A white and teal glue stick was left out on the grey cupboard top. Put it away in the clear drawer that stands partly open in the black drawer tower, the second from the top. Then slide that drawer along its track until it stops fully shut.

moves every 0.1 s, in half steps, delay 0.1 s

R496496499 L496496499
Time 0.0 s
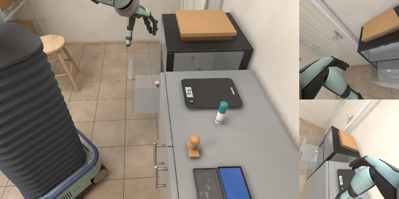C545 R492584403500600500569500572081t513490603i518589604m503590605e442490344 L452588518500600500431500428081t513510603i518411604m503411605e365541530

R509504496500506500500t500506501i500494501m500494500 L494496507500498500500
R528516489500514500500t500511501i500489501m500488500 L491496516500496500500
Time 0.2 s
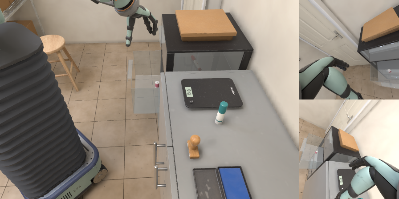C545 R492584403500600500570500572081t513490603i518589604m503589605e442490344 L451587518500600500431499428081t513510603i518411604m503411605e365541530

R548528482500522500500t500511501i500488501m500488500 L489498524500496500500
R565536476500530500500t500512500i500489500m500488500 L486498527500494500500
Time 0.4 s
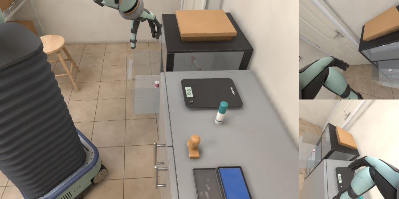C545 R496587401499600500574500567072t513497605i518581606m503582605e444493343 L451587521500600499432499426081t513510603i518411604m503411605e365540530

R573540474501534498500t500501500i500499500m500499500 L483498533500492500500
R576542473499534498500t500512500i500493500m500496500 L482498536500492500500
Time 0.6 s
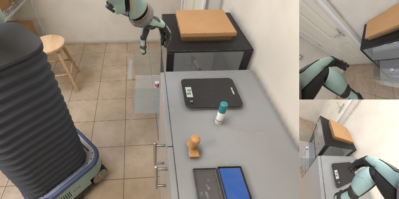C545 R504592398499600500582501558059t513503605i518574606m503575605e448499341 L449587524500600499434499425081t513510603i518411604m503411605e363541531

R576542473499534498500t500503500i500498500m500497500 L479498538500492500500
R576542473499534498500t500504500i500497500m500495500 L478496542500490500500
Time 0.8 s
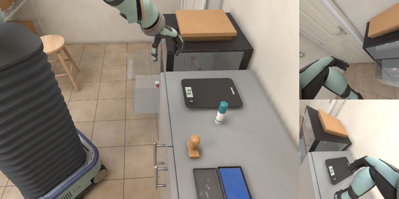C545 R513597396499600500588501547055t513506605i518573606m503575605e452506340 L448588528500600499437499423081t513510603i518411604m503411605e361541533

R576542471499536498500t500502500i500499500m500498500 L476496541500490500500
R578542472501536498500t501517498i500490499m500495499 L476496541501490498500
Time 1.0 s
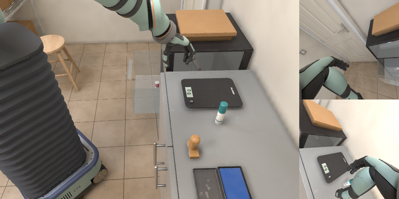C545 R521602393499600500594501535052t513508605i518572606m503572605e456514340 L446588533500600499440499420081t513510603i518411604m503411605e359541534

R578542474501536498500t500501500i500498500m500498500 L477496539501492498500
R576542473499536498500t500507499i500495499m500495499 L475498539500492500500
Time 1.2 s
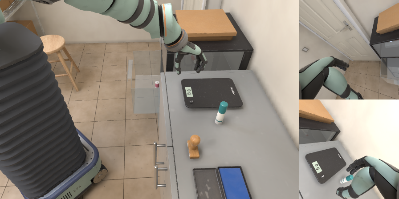C545 R530607390499600501598501522041t513515604i518567605m503570605e460522341 L443587537500600499442500418081t513510603i518411604m503411605e357540536

R576540473499534498500t499492500i500504500m500501500 L475498539500490500500
R576540473499534498500m500501500 L475496537500490500500
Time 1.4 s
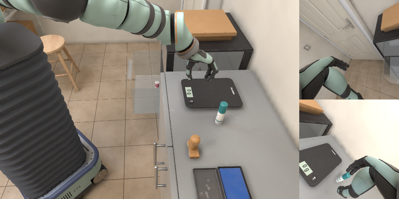C545 R539612387499600500600501509040t513515604i518566605m504568605e463530343 L441588541500600499445500416081t513510603i518411604m503411605e354541537

R576540473499534498500t500494500 L476496533500492500500
R573540474499534498500 L477498531500494500500
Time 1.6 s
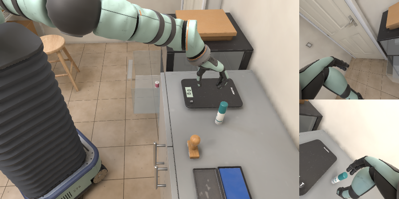C545 R547617384499600500600501496046t512511604i518569605m503570605e466539347 L439587545500600499448500414081t513510603i518411604m503411605e352540538

R562534478499528498500 L478498527500494500500
R546524484499522498500 L482498522500494500500
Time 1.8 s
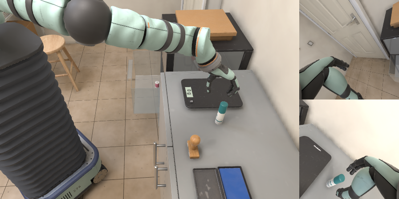C545 R555622381499600500599501484048t513509604i518570605m503570605e469547353 L436588549500600499450500413081t513510603i518411604m503411605e350540539

R525512490499514498500 L486496513
L490496506
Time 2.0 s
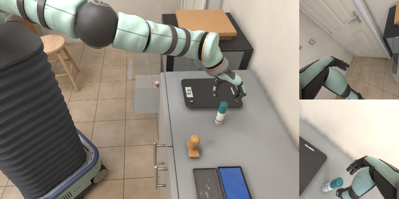C545 R560625380499600500597501477048t513509604i518570605m503570605e471553360 L435588551500600499452499412081t513510603i518411604m503411605e348540540

R499496498
R498494499501500498500
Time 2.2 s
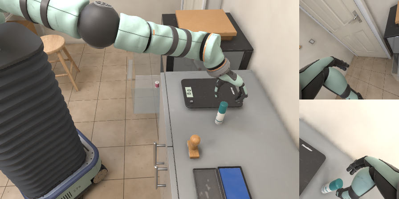C545 R560625379499600500597501476048t513509604i518570605m503570605e472554362 L435588551500600499452499412081t513510603i518411604m503411605e348540540

hold
hold
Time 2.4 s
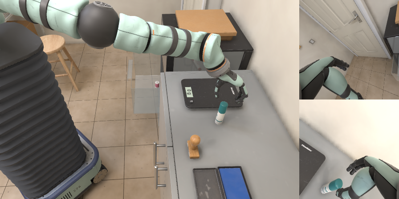C545 R561625379500600500597500476048t513509604i518570605m503570605e472554362 L434587551500600499452499412081t513510603i518411604m503411605e348540540

hold
hold
R494492500 L496494501
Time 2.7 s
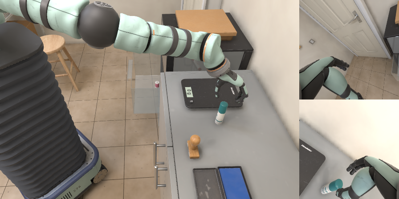C545 R561625379500600500597500476048t513509604i518570605m503570605e472554362 L435588551500600499452499412081t513510603i518411604m503411605e348540540

hold
R494492498
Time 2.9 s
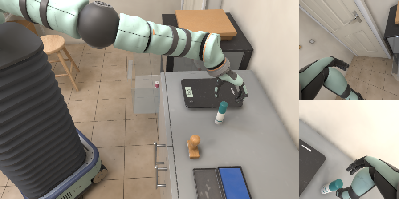C545 R560625379500600500597500476048t513509604i518570605m503570605e472554362 L435587551500600499452499412081t513510603i518411604m503411605e348540540

hold
hold
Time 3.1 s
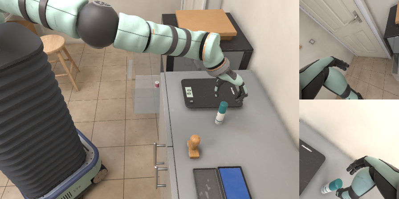C545 R560624379500600500597500476048t513509604i518570605m503570605e471554361 L434587551500600499452499412081t513510603i518411604m503411605e348540540

R494518500t500502500i500499500m500499500
R492538500t500503500
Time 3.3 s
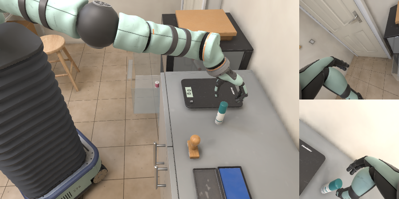C545 R560625379500600500597500476048t513509604i518570605m503570605e471554361 L435587551500600499452499412081t513510603i518411604m503411605e348540540

R494542500t500508500i500496500m500498500
R496536501t500505500i500495500m500496500
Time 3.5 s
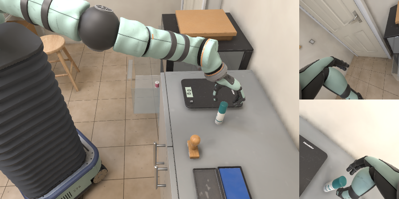C545 R560630379500600500597500476046t513511604i518569605m503569605e471556363 L434587551500600499452499412081t513510603i518411604m503411605e348540540

R496526501t500504500i500495500m500495500
R496514499t500503500i500495500m500495500
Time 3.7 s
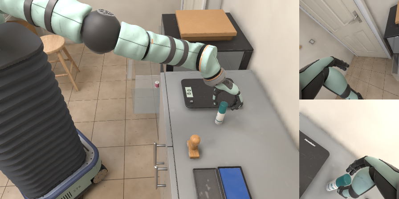C545 R560634379500600500597501476039t513515604i518566605m504567605e471560365 L435587551500600499452499412081t513510603i518411604m503411605e348540540

R496504499t500503500i500495500m500495500
Rt500503500i500495500m500496500
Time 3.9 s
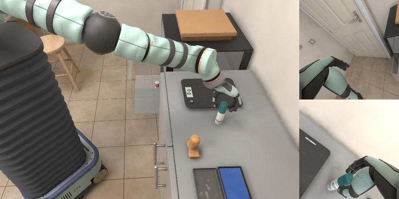C545 R560636379500600500597500476035t513516604i518563605m504564605e471561366 L435587551500600499452499412081t513510603i518411604m503411605e348540540

Rt500503500i500495500m500495500
Rt500503500i500495500m500496500
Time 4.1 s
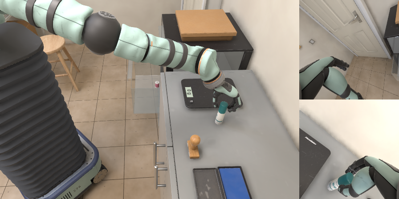C545 R560636379500600500597500476030t513518604i518560605m504561605e471562367 L434587551500600499452499412081t513510603i518411604m503411605e348540540

Rt500504500i500495500m500496500
R496492501i500495500m500496500
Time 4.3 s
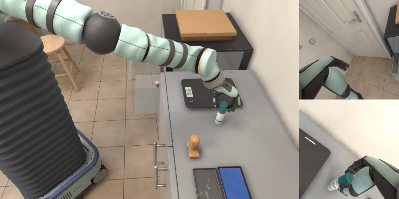C545 R560636379500600500597500476026t513520604i518557605m504559605e471562367 L434587551500600499452499412081t513510603i518411604m503411605e348540540

R496486501t500504500i500495500m500496500
R496476499t500499500i500499500m500496500
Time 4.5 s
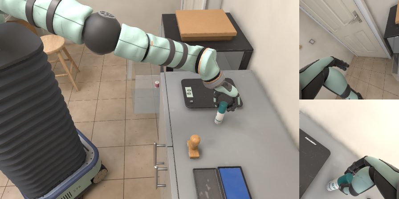C545 R560636379500600500597500476023t513521604i518555606m504556605e471561367 L435587551500600499452499412081t513510603i518411604m503411605e348540540

R496464499m500496500
R496454501m500495500
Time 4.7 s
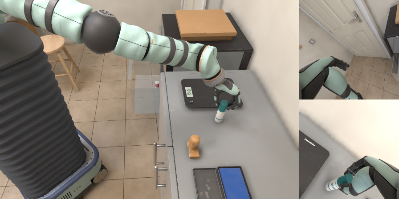C545 R560633379500600500597500476022t513520605i518555606m504554605e471560365 L435587551500600499452499412081t513510603i518411604m503411605e348540540

R496454501t500503500i500498500m500501500
R496460501t500508499i500495499m500500499e503474490
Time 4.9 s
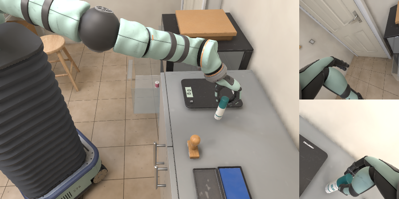C545 R560628379500600500597500476022t513519605i518554606m504553606e471557363 L435587551500600499452499412081t513510603i518411604m503411605e348540540

R496474499t501513497i500492498m500499499e503482497
Rt501514496i500491497m500496498
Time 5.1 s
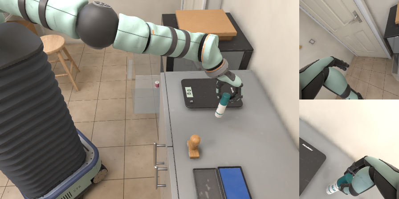C545 R560625379500600500597500476020t513521605i518553606m504554605e471554361 L434587551500600499452499412081t513510603i518411604m503411605e348540540

Rt501512497 L496498499
Rt501512497i499491497m500494498
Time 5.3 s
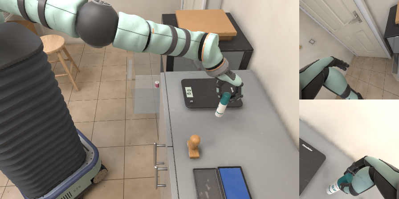C545 R560625379500600500597500476019t513522604i518553605m503554605e471553361 L434587551500600499452499412081t513510603i518411604m503411605e348540540

R495496505
R478496519
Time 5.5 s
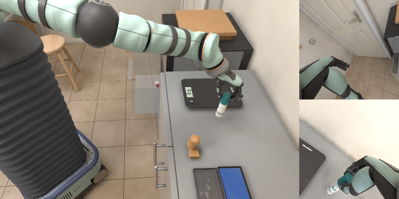C545 R560625379500600500597500476018t513522604i518552605m503553605e471553361 L434587551500600499452499412081t513510603i518411604m503411605e348540540

R458494538500498500500
R441494556500496500500
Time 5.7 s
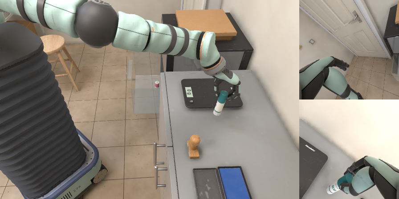C545 R557625382500600500597500476018t513522604i518552605m503553605e471552360 L435587551500600499452499412081t513510603i518411604m503411605e348540540

R429496570500496500500
R426498575500496500500
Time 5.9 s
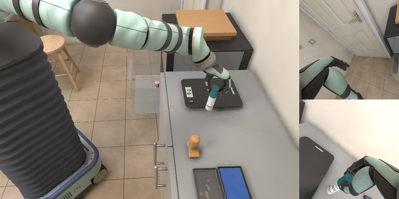C545 R550625389500600500598500478018t513522604i518552605m503553605e470550357 L434587551500600499452499412081t513510603i518411604m503411605e348540540

R425498577500496500500
R425496577499496502500
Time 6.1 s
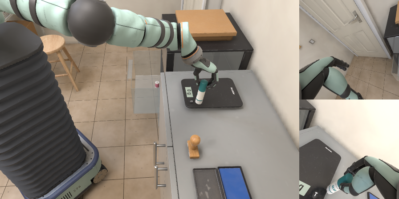C545 R542625397501600500598499479018t513522604i518552605m503553605e470549355 L434587551500600499452499412081t513510603i518411604m503411605e348540540

R423496576501496502500
R423496576502496501500e506510516
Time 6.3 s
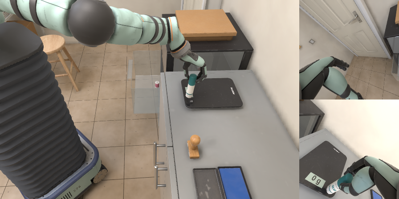C545 R535625406500600500598500481018t513522604i518552605m503553605e470549355 L434587551500600499452499412081t513510603i518411604m503411605e348540540

R425498577500496500500e508512523
R425498577499496502500
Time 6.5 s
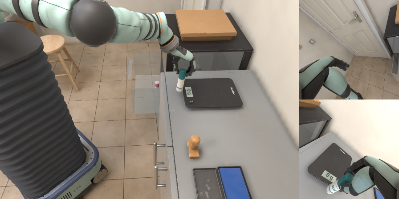C545 R526625414501600500598499482018t513522604i518552605m503553605e470550357 L434587551500600499452499412081t513510603i518411604m503411605e348540540

R425496577499496502500
R426498575500496500500
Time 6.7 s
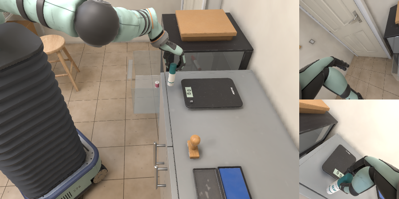C545 R518625422500600500599500484018t513522604i518552605m503553605e471552360 L434587551500600499452499412081t513510603i518411604m503411605e348540540

R426498575500496500500
R427498578499494502500
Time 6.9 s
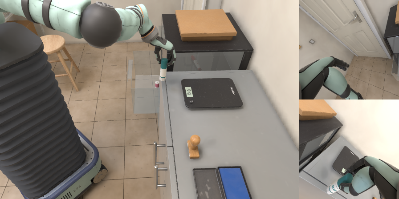C545 R510625431500600500599500485018t513522604i518552605m503553605e472555364 L434587551500600499452499412081t513510603i518411604m503411605e348540540

R430496580
R438496585502496501500
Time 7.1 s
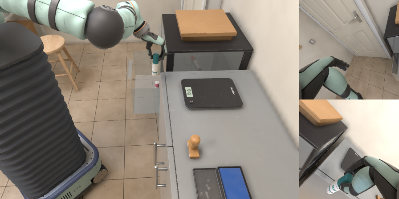C545 R503625439500600499599500487018t513522604i518552605m503553605e473559369 L434587551500600499452499412081t513510603i518411604m503411605e348540540

R446498591502494501500e501530579
R455498596500492500500
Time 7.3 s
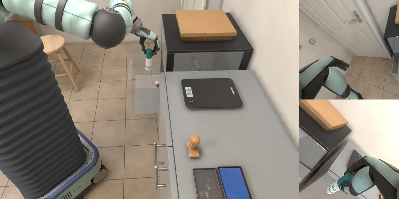C545 R497625449500600500599500489018t513522604i518552605m503553605e473563376 L434587551500600499452499412081t513510603i518411604m503411605e348540540

R467496599500492500500
R477496599500494500500
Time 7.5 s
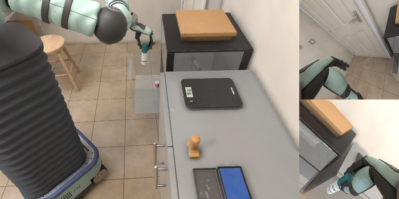C545 R492625460500600500600500492018t513522604i518552605m503553605e473566386 L434587551500600499452499412081t513510603i518411604m503411605e348540540

R487496602500494500500
R492496604502492501500
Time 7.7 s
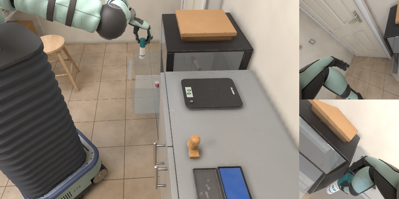C545 R490625471499600499600501494018t513522604i518552605m503553605e471568396 L434587551500600499452499412081t513510603i518411604m503411605e348540540

R495496602502490499500
R498496599502492499500
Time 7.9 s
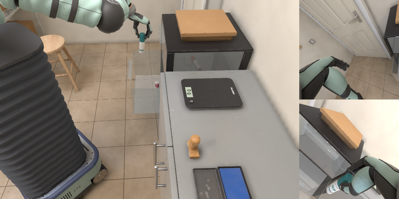C545 R490625483499600499600501497018t513522604i518552605m503553605e469569407 L434587551500600499452499412081t513510603i518411604m503411605e348540540

R499494593502492499500
R498494574502494499500
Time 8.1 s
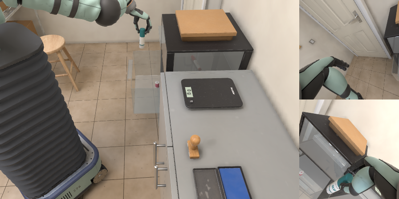C545 R490625494499600500600501500018t513522604i518552605m503553605e465569417 L434587551500600499452499412081t513510603i518411604m503411605e348540540

R498496551502496499500
R501496525
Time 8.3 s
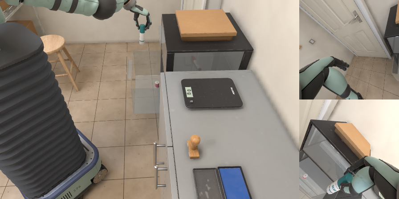C545 R490625502499600500600501502018t513522604i518552605m503553605e461568425 L434587552500600499452499412081t513510603i518411604m503411605e348540540

R500496506
hold
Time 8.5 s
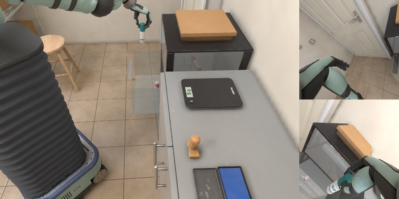C545 R490625504500600500600500502018t513522604i518552605m503553605e459567429 L434587552500600499452499412081t513510603i518411604m503411605e348540540

hold
hold
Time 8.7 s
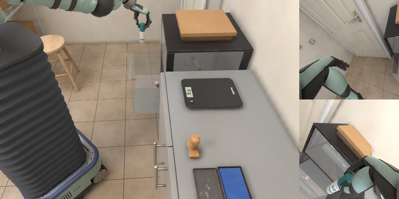C545 R490625504500600500600500502018t513522604i518552605m503553605e459567429 L434587551500600499452499412081t513510603i518411604m503411605e348540540

hold
R501498496t500512497
hold
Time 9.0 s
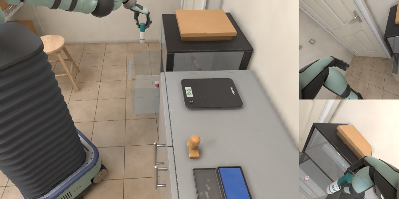C545 R490625504500600500600500502018t513522604i518552605m503553605e459567429 L434587551500600499452499412081t513510603i518411604m503411605e348540540

hold
hold
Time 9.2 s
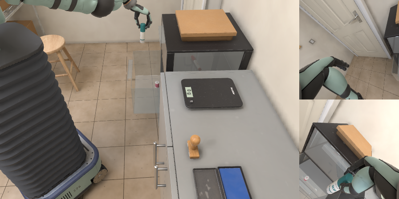C545 R490626504500600501600500502018t513522604i518552605m503553605e459567429 L434587552500600499452499412081t513510603i518411604m503411605e348540540

R499498498 L499500498
R499506498e496512505 L498506499e504510499
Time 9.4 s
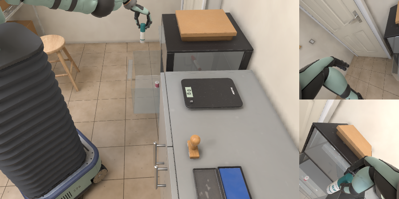C545 R490626504500600501600500502018t513522604i518552605m503553605e459567429 L434587551500600499452499412081t513510603i518411604m503411605e348540540

R499516498498500499500e495530503 L498516499e506524502
R499526498e495548503 L498526499e505540504
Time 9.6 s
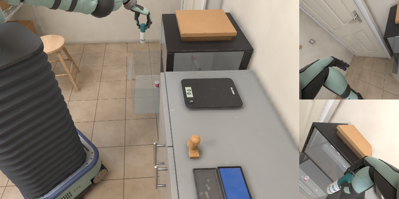C545 R490626504500600501600500502018t513522604i518552605m503553605e459568429 L434588552500600499452499412081t513510603i518411604m503411605e348541540

R499534498e498558499 L498534499e505550504
R499542498e498564499 L501540498e507554506
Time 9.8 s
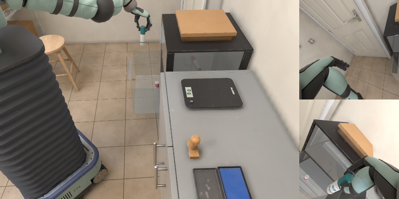C545 R490630503500600500600500502018t513522604i518552605m503553605e459573429 L434592552500600499452499412081t513510603i518411604m503411605e348545541

R498550499e495568503 L499550498e507558506
R498550499e495566503 L499550498499500502500e507558506
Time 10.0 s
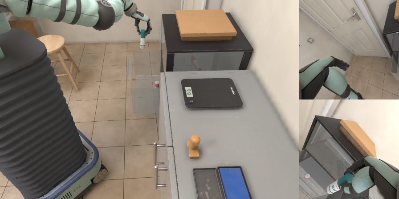C545 R490635503500600500600500502018t513522604i518552605m503553605e458581428 L434597552500600499452499412081t513510603i518411604m503411605e348551542

R499540498e499560502 L499540498e507552506
R499536498500500500500e502558501 L499536498e506548508
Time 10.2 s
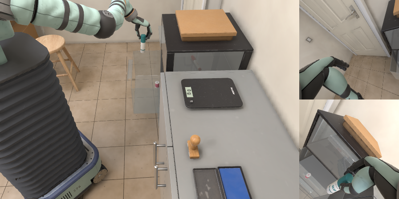C545 R490641504500600500600500502018t513522604i518552605m503553605e458588428 L434603552500600499452499412081t513510603i518411604m503411605e348557542

R497536497e501558502 L499536498e504548509
R499540498e499560502 L499540498e506550510
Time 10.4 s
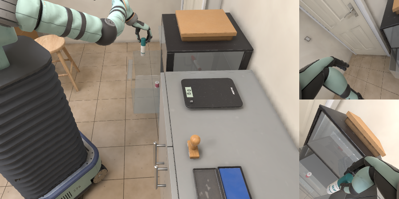C545 R490646504499600500600501502018t513522604i518552605m503553605e458595428 L434607552499600499452499412081t513510603i518411604m503411605e349563543

R498536499e501558502 L498536499e506548510
R499538498e501560502 L498538499e505548512
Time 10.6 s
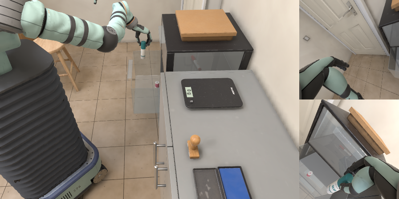C545 R490651503499600500600501502018t513522604i518552605m503553605e458602428 L434612552499600499452499412081t513510603i518411604m503411605e349568545

R499540498e499562504 L498540499e505550512
R499538498e499560504 L499538498e508550510
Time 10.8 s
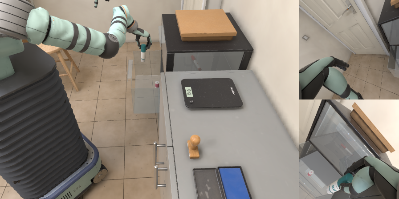C545 R490655503499600500600501502018t513522604i518552605m503553605e459608428 L434617552499600499452499412081t513510603i518411604m503411605e349573546

R499534498500500500500e501558504 L499534498e507546512
R496538499e498560506 L499536498e507546512
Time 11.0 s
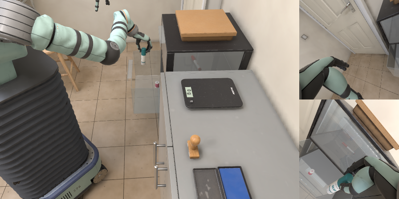C545 R490660503499600500600501502018t513522604i518552605m503553605e459615428 L434622552499600499452498412081t513510603i518411604m503411605e349579547

R496538499e498562506 L499538498e507548512
R498536499e498562506 L499538498e507548512
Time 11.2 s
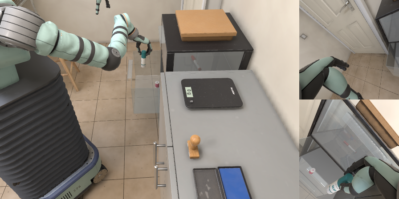C545 R490665503499600500600501502018t513522604i518552605m503553605e459622428 L434626552499600499452499412081t513510603i518411604m503411605e350584549

R499536498e496564507 L498538499e507548512
R499534498e496564507 L498534499e508546515
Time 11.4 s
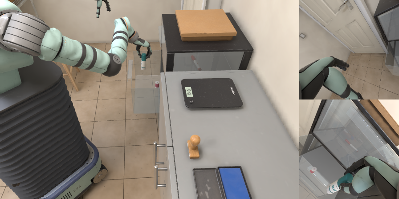C545 R490669503499600500600501502018t513522604i518552605m503553605e458629428 L434631552499600499452499412081t513510603i518411604m503411605e350589550

R499536498e493566509 L499534498e508546515
R498536499e493566510 L499534498e508546515
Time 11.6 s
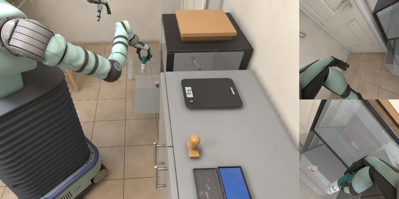C545 R490673503499600500600501502018t513522604i518552605m503553605e458637428 L434635552499600499452499412081t513510603i518411604m503411605e351594552

R498536499e488568511 L499536498e508546515
R499534498e486570513 L499534498e510546515
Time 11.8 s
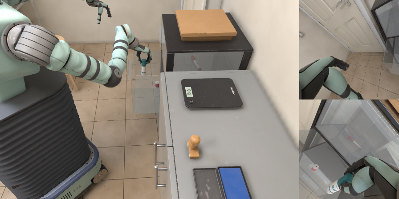C545 R490678503499600500600501502018t513522604i518552605m503553605e457645429 L434639552499600499452499412081t513510603i518411604m503411605e351598554

R499534498e482572513 L499534498e510546517
R501532498e478574519 L499532498e510542517
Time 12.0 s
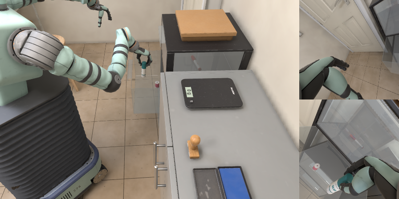C545 R490682503499600500600501502018t513522604i518552605m503553605e455653430 L434644552499600499452499412081t513510603i518411604m503411605e352603556

R500526500e475572522 L499524498e510538517
R498516499501500498500e472562525 L497514497501498498500e508528515
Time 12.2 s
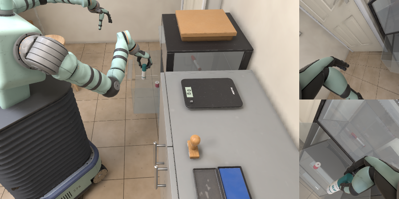C545 R490686503499600500600501502018t513522604i518552605m503553605e452661431 L434648552499600499452499412081t513510603i518411604m503411605e353608558

Re471538521 L497504497e505512510
R499496498e477512514
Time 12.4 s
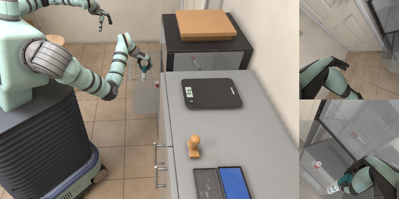C545 R490688504499600500600501502018t513522604i518552605m503553605e449669434 L434650552500600499452499412081t513510603i518411604m503411605e353611560

hold
R497500497
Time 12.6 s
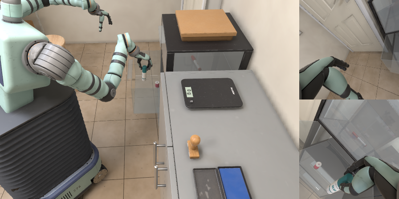C545 R490688504499600500600500502018t513522604i518552605m503553605e446671436 L434649552500600499453500412081t513510603i518411604m503411605e353610560

L501502498
hold
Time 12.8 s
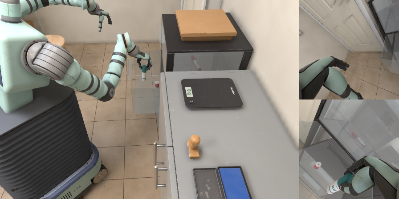C545 R490687503500600500600500502018t513522604i518552605m503553605e446670436 L434649551500600499453500412081t513510603i518411604m503411605e353610560

R502508501
R506530500e520498487
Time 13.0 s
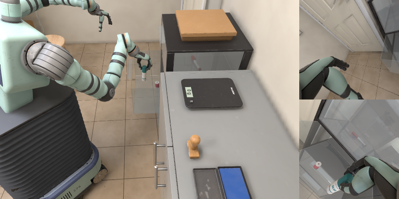C545 R490688503500600500600500502018t513522604i518552605m503553605e446670436 L434650552500600499453499412081t513510603i518411604m503411605e353610560

R515554500e539494476
R529572500e539490480 L499498498
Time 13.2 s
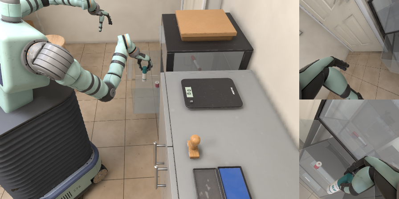C545 R491691504500600500600500502018t513522604i518552605m503553605e447670434 L434650552500600499453499412081t513510603i518411604m503411605e354610560

R539578501e531488488
R544572501
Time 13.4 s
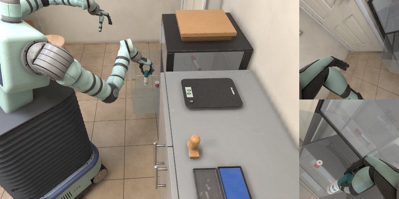C545 R494699504500600499600500502018t513522604i518552605m503553605e451669432 L434650551500600499453499412081t513510603i518411604m503411605e353610560

R546564499
R540560499
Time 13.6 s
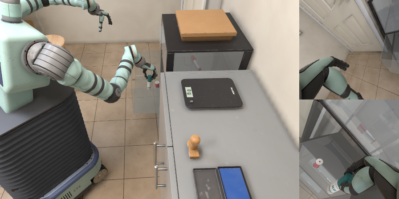C545 R499707504500600499600500502018t513522604i518552605m503553605e454668431 L434650551500600499453499412081t513510603i518411604m503411605e353610560

R530558498
R515548498
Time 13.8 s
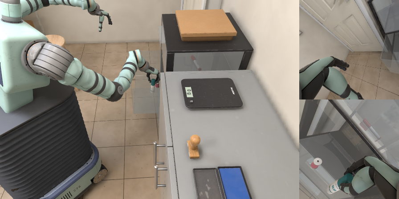C545 R503715504500600499600500502018t513522604i518552605m503553605e457666432 L434650551500600499453499412081t513510603i518411604m503411605e353610560

R502538499
R498526499
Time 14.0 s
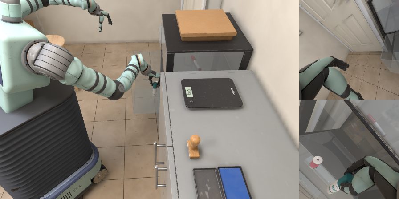C545 R506721504500600499600500502018t512522604i518552605m503553605e457665433 L434650551500600499453499412081t513510603i518411604m503411605e353610560

R499516498
hold
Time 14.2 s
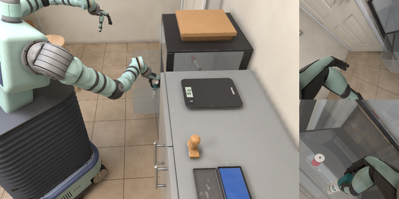C545 R506724505500600500600500502018t512522604i518552605m503553605e457665434 L434650551500600499453499412081t513510603i518411604m503411605e353610560

R499508498
hold
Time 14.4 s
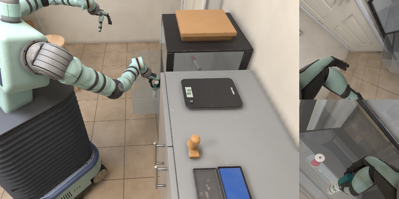C545 R506724504500600500600500502018t512522604i518552605m503553605e457665434 L434649551500600499453499412081t513510603i518411604m503411605e353610560

hold
R497506497t501509498i499496499m501497499
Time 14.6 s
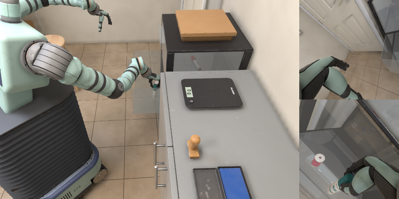C545 R506724505500600500600500502018t512522604i518551605m503553605e457665434 L434650551500600499453499412081t513510603i518411604m503411605e353611560

Rt500502500i500499500m500499500
Rt500499500i500501500m500501500
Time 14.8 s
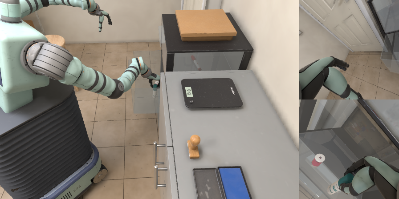C545 R506724505500600500600500502018t512522604i518551605m503553605e457665434 L434650551500600499453499412081t513510603i518411604m503411605e354611560

Rt500499500i500502500m500502500
Rt500498500i500503500m500502500
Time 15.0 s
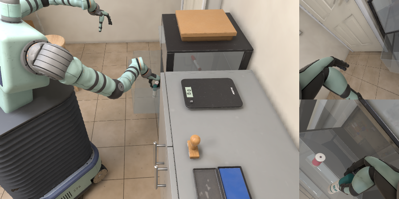C545 R506725504500600500600500502020t512520605i518551605m503554605e457665434 L434650551500600499453499412081t513510603i518411604m503411605e354611560

Rt500498500i500503500m500503500
Rt500494500i500509500m500507500
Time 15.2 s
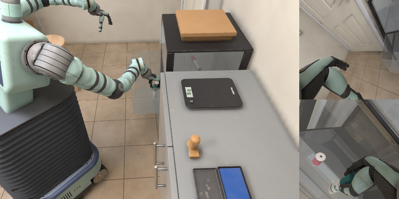C545 R506725504500600500600500502022t512520604i518553605m503555605e457665434 L434650552500600499453499412081t513510603i518411604m503411605e353611560

Rt501494500i500509500m500508500
Rt501496500i500508500
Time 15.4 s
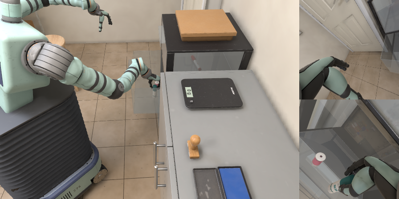C545 R505725504500600500600500502026t512518605i518556605m503557605e457665434 L434650551500600499452499412081t513510603i518411604m503411605e353611560

Rt501499500
hold
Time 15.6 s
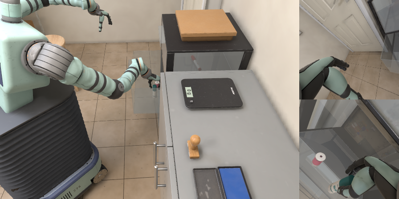C545 R505725504500600500600500502036t512514605i518562605m503562605e457665434 L434650551500600499453499412081t513510603i518411604m503411605e353610560

hold
R499490498t500497500i500504500m500504500
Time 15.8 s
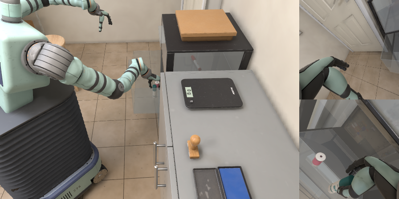C545 R505725504500600500600500502037t513514605i518564605m503563605e457665434 L434650552500600499453499412081t513510603i518411604m503411605e353611560

R499468498
R494444498
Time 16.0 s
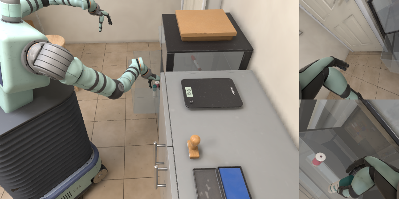C545 R505725504500600500600500502038t513514605i518564605m503564605e457665434 L434650551500600499453499412081t513510603i518411604m503411605e353611560

R484428499e502502492
R467422498
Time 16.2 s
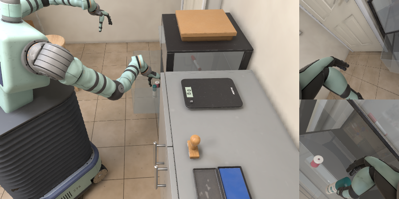C545 R505719504500600500600500503043t512512605i518567605m503567605e457666433 L434650551500600499453499412081t513510603i518411604m503411605e353611560

R446420498
R432418498e465516506
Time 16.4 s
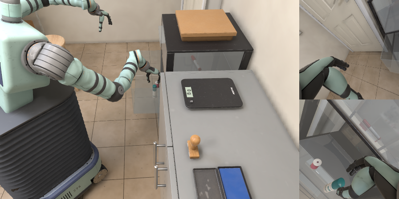C545 R502711504500600500600500503043t512512605i518567605m503567605e456667431 L434650551500600499453499412081t513510603i518411604m503411605e353611560

R431412500e480506513
R432412503e485498521
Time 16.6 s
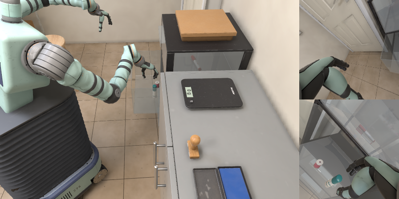C545 R495702504500600501600500503044t512511605i518567605m503567605e452669431 L434650551500600499453499412081t513510603i518411604m503411605e353610560

R424422504e462504530
R413440505e435510535
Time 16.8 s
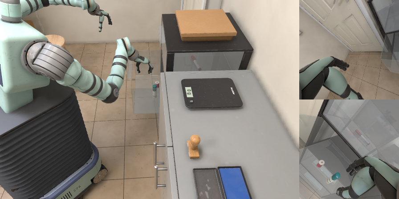C545 R487692505500600501600500503044t512511605i518567605m503567605e450670433 L434650551500600499453499412081t513510603i518411604m503411605e353611560

R398466505e422516529
R391488503e428516516
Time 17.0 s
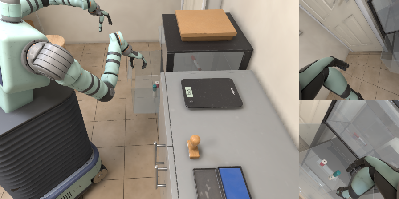C545 R478686505500600501600500503044t512511605i518567605m503567605e443671436 L434650551500600499453499412081t513510603i518411604m503411605e353610560

R389498502e441512509
R395510502e456508501
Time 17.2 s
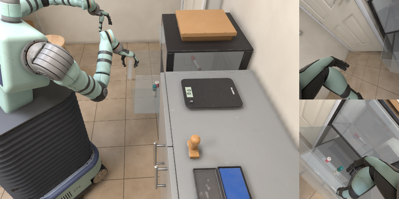C545 R467684506500600500600500502044t512511605i518567605m503567605e435673438 L434650552500600499453499412081t513510603i518411604m503411605e353611560

R416542502e489508488
R443568502e516506480
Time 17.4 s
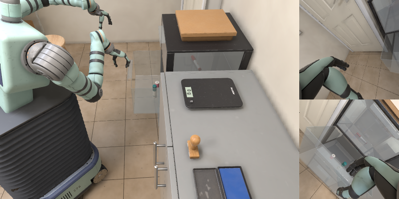C545 R455685506500600500600500502044t512511605i518567605m503567605e429674438 L434650552500600499453499412081t513510603i518411604m503411605e353611560

R475582499e536502477
R501574498e545498482
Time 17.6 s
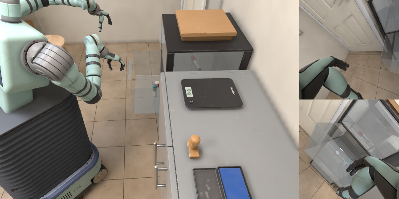C545 R449693506501600500600499502044t512511605i518567605m503567605e431675436 L434650552500600499453499412081t513510603i518411604m503411605e353611560

R522546496
R539518497
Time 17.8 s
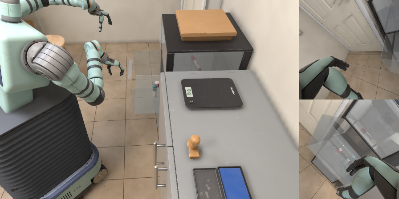C545 R448701506500600500600500502044t512511605i518567605m503567605e435675433 L434650552500600499453499412081t513510603i518411604m503411605e353611560

R552502501
R565498501
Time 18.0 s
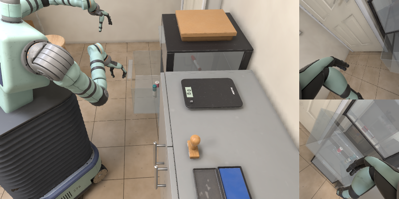C545 R452704506500600500600500502043t512511605i518567605m503567605e439674433 L434650552500600499453499412081t513510603i518411604m503411605e353611560

R582498499
R590498500m501502500
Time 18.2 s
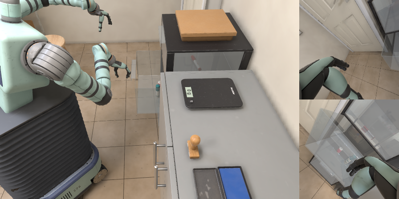C545 R459704506500600500600500502043t512511605i518567605m503566605e444673432 L434650552500600499453499412081t513510603i518411604m503411605e353611560

R592498500m501503501
R592496500
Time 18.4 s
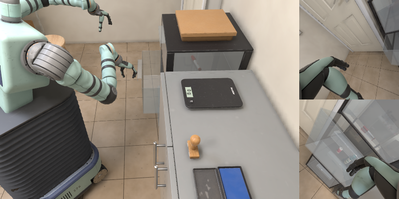C545 R469704507500600500600500502043t512511605i518567605m503566605e450670432 L434650552500600499453499412081t513510603i518411604m503411605e353611560

R592496500
R585496501m500503500
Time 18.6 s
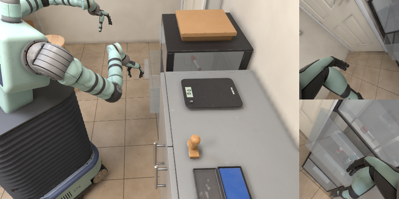C545 R478704507500600499600500502044t512511604i518567605m504567606e456667431 L434650552500600499453499412081t513510603i518411604m503411605e354611560

R569494500
R552494499
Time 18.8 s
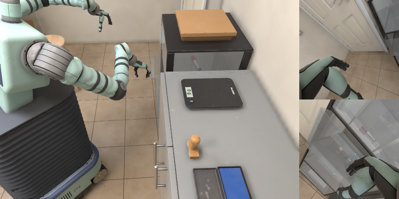C545 R488704507500600500600500502044t512511604i518567605m504567606e461663431 L434650551500600499453499412081t513510603i518411604m503411605e353611560

R536496498
R523496499e516484503
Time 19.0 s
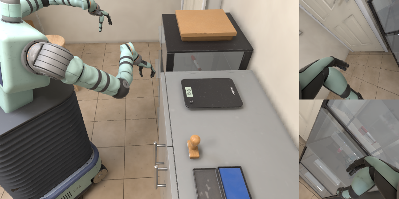C545 R494704507500600500600500502044t512511604i518567605m504568606e464661432 L434650552500600499453499412081t513510603i518411604m503411605e353611560

R515496498m500500499e513486504
R513496498m500499499
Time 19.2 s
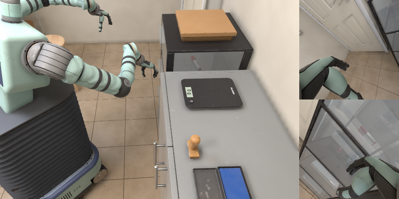C545 R497704507499600500600501502045t512511604i518567605m504569606e466660432 L434650551500600499452499412081t513510603i518411604m503411605e353611560

hold
Rm500505500
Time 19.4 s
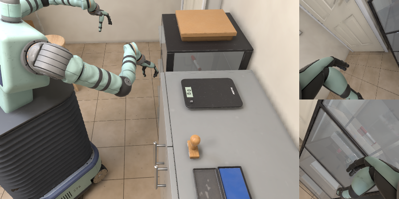C545 R497704508500600500600500502042t512511604i518567605m504564605e466659432 L434650551500600499453499412081t513510603i518411604m503411605e353611560

Rm500507500
Rm500508500
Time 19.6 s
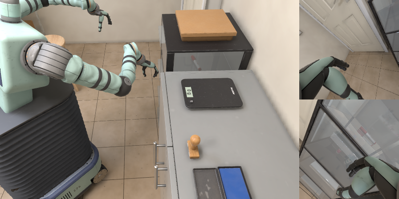C545 R498704508500600500600500502041t512511604i518567605m504562605e466659432 L434650552500600499453499412081t513510603i518411604m503411605e353611560

R499496498t500497500i500503500m500512500
R476492497t500492500i500509500m500520500
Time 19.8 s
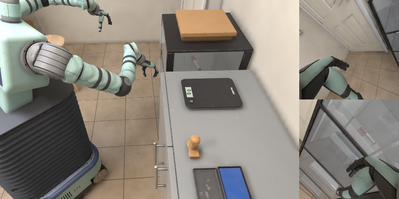C545 R498704508501600500600499502041t512511605i518567605m503562605e466659432 L434650552500600499453499412081t513510603i518411604m503411605e353611560

R447484495t500486500i500514500m500526499
R420478495t500483500i500516500m500521499
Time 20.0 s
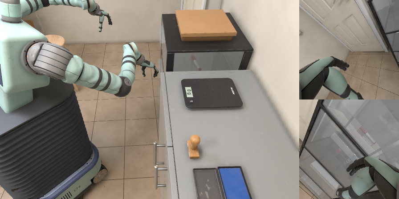C545 R496704508500600500600500502050t512509605i518570605m503572605e465660431 L434650552500600499452499412081t513510603i518411604m503411605e354611560

R411478496t500485499i500513500m500511500
R426482497i500508499m500503501
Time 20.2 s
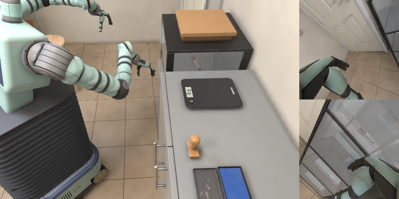C545 R488702507500600500600500502073t512498605i518581605m503587605e461663431 L434650551500600499452499412081t513510603i518411604m503411605e354611560

R449486497m500499501e475512507
R475492499
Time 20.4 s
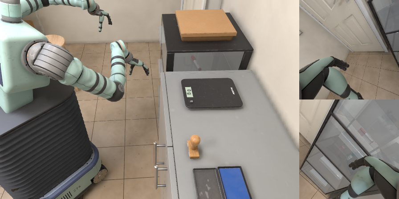C545 R479700507500600500600500502081t512491604i518588605m503591605e456667431 L434650551500600499453499412081t513510603i518411604m503411605e353611560

R492496500
hold
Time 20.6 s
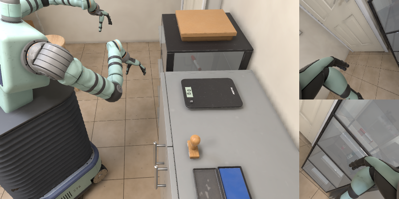C545 R476699507500600500600500502081t512490603i518589604m503590605e455667432 L434650552500600499453499412081t513510603i518411604m503411605e353610560

hold
hold
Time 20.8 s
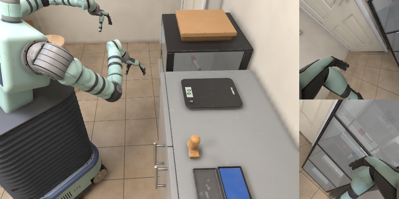C545 R476699507500600500600500502081t512490603i518589604m503590605e455667432 L434650552500600499453499412081t513510603i518411604m503411605e353611560

hold
hold
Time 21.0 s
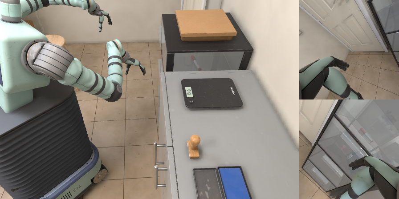C545 R476699507500600500600500502081t512490603i518589604m503590605e455667432 L434650552500600499453499412081t513510603i518411604m503411605e353611560

hold
hold
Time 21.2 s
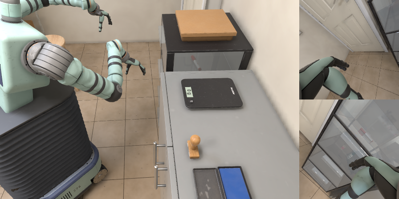C545 R476699507500600500600500502081t512490603i518589604m503590605e455667432 L434650552500600499453499412081t513510603i518411604m503411605e353611560

hold
hold
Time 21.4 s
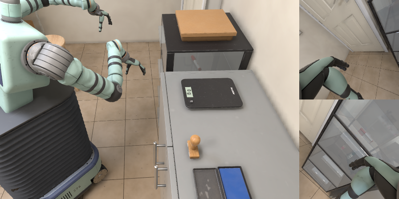C545 R476699507500600500600500502081t512490603i518589604m503590605e455667432 L434650552500600499453499412081t513510603i518411604m503411605e353611560

hold
hold
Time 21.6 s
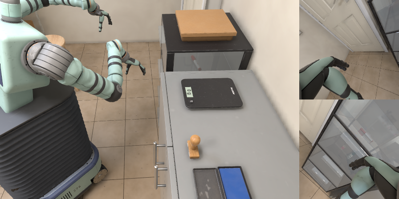C545 R476699507500600500600500502081t512490603i518589604m503590605e455667432 L434650552500600499453499412081t513510603i518411604m503411605e353611560

hold
hold
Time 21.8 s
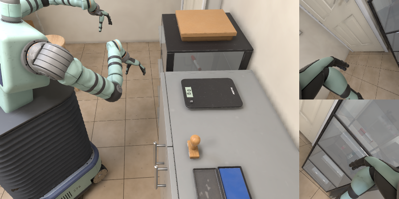C545 R476699507500600500600500502081t512490603i518589604m503590605e455667432 L434650552500600499453499412081t513510603i518411604m503411605e353611560

hold
hold
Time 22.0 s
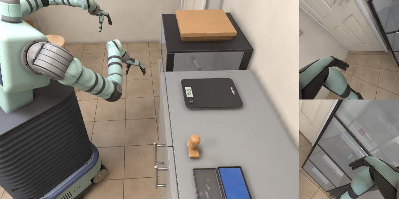C545 R476699507500600500600500502081t512490603i518589604m503590605e455667432 L434650552500600499453499412081t513510603i518411604m503411605e353611560

done
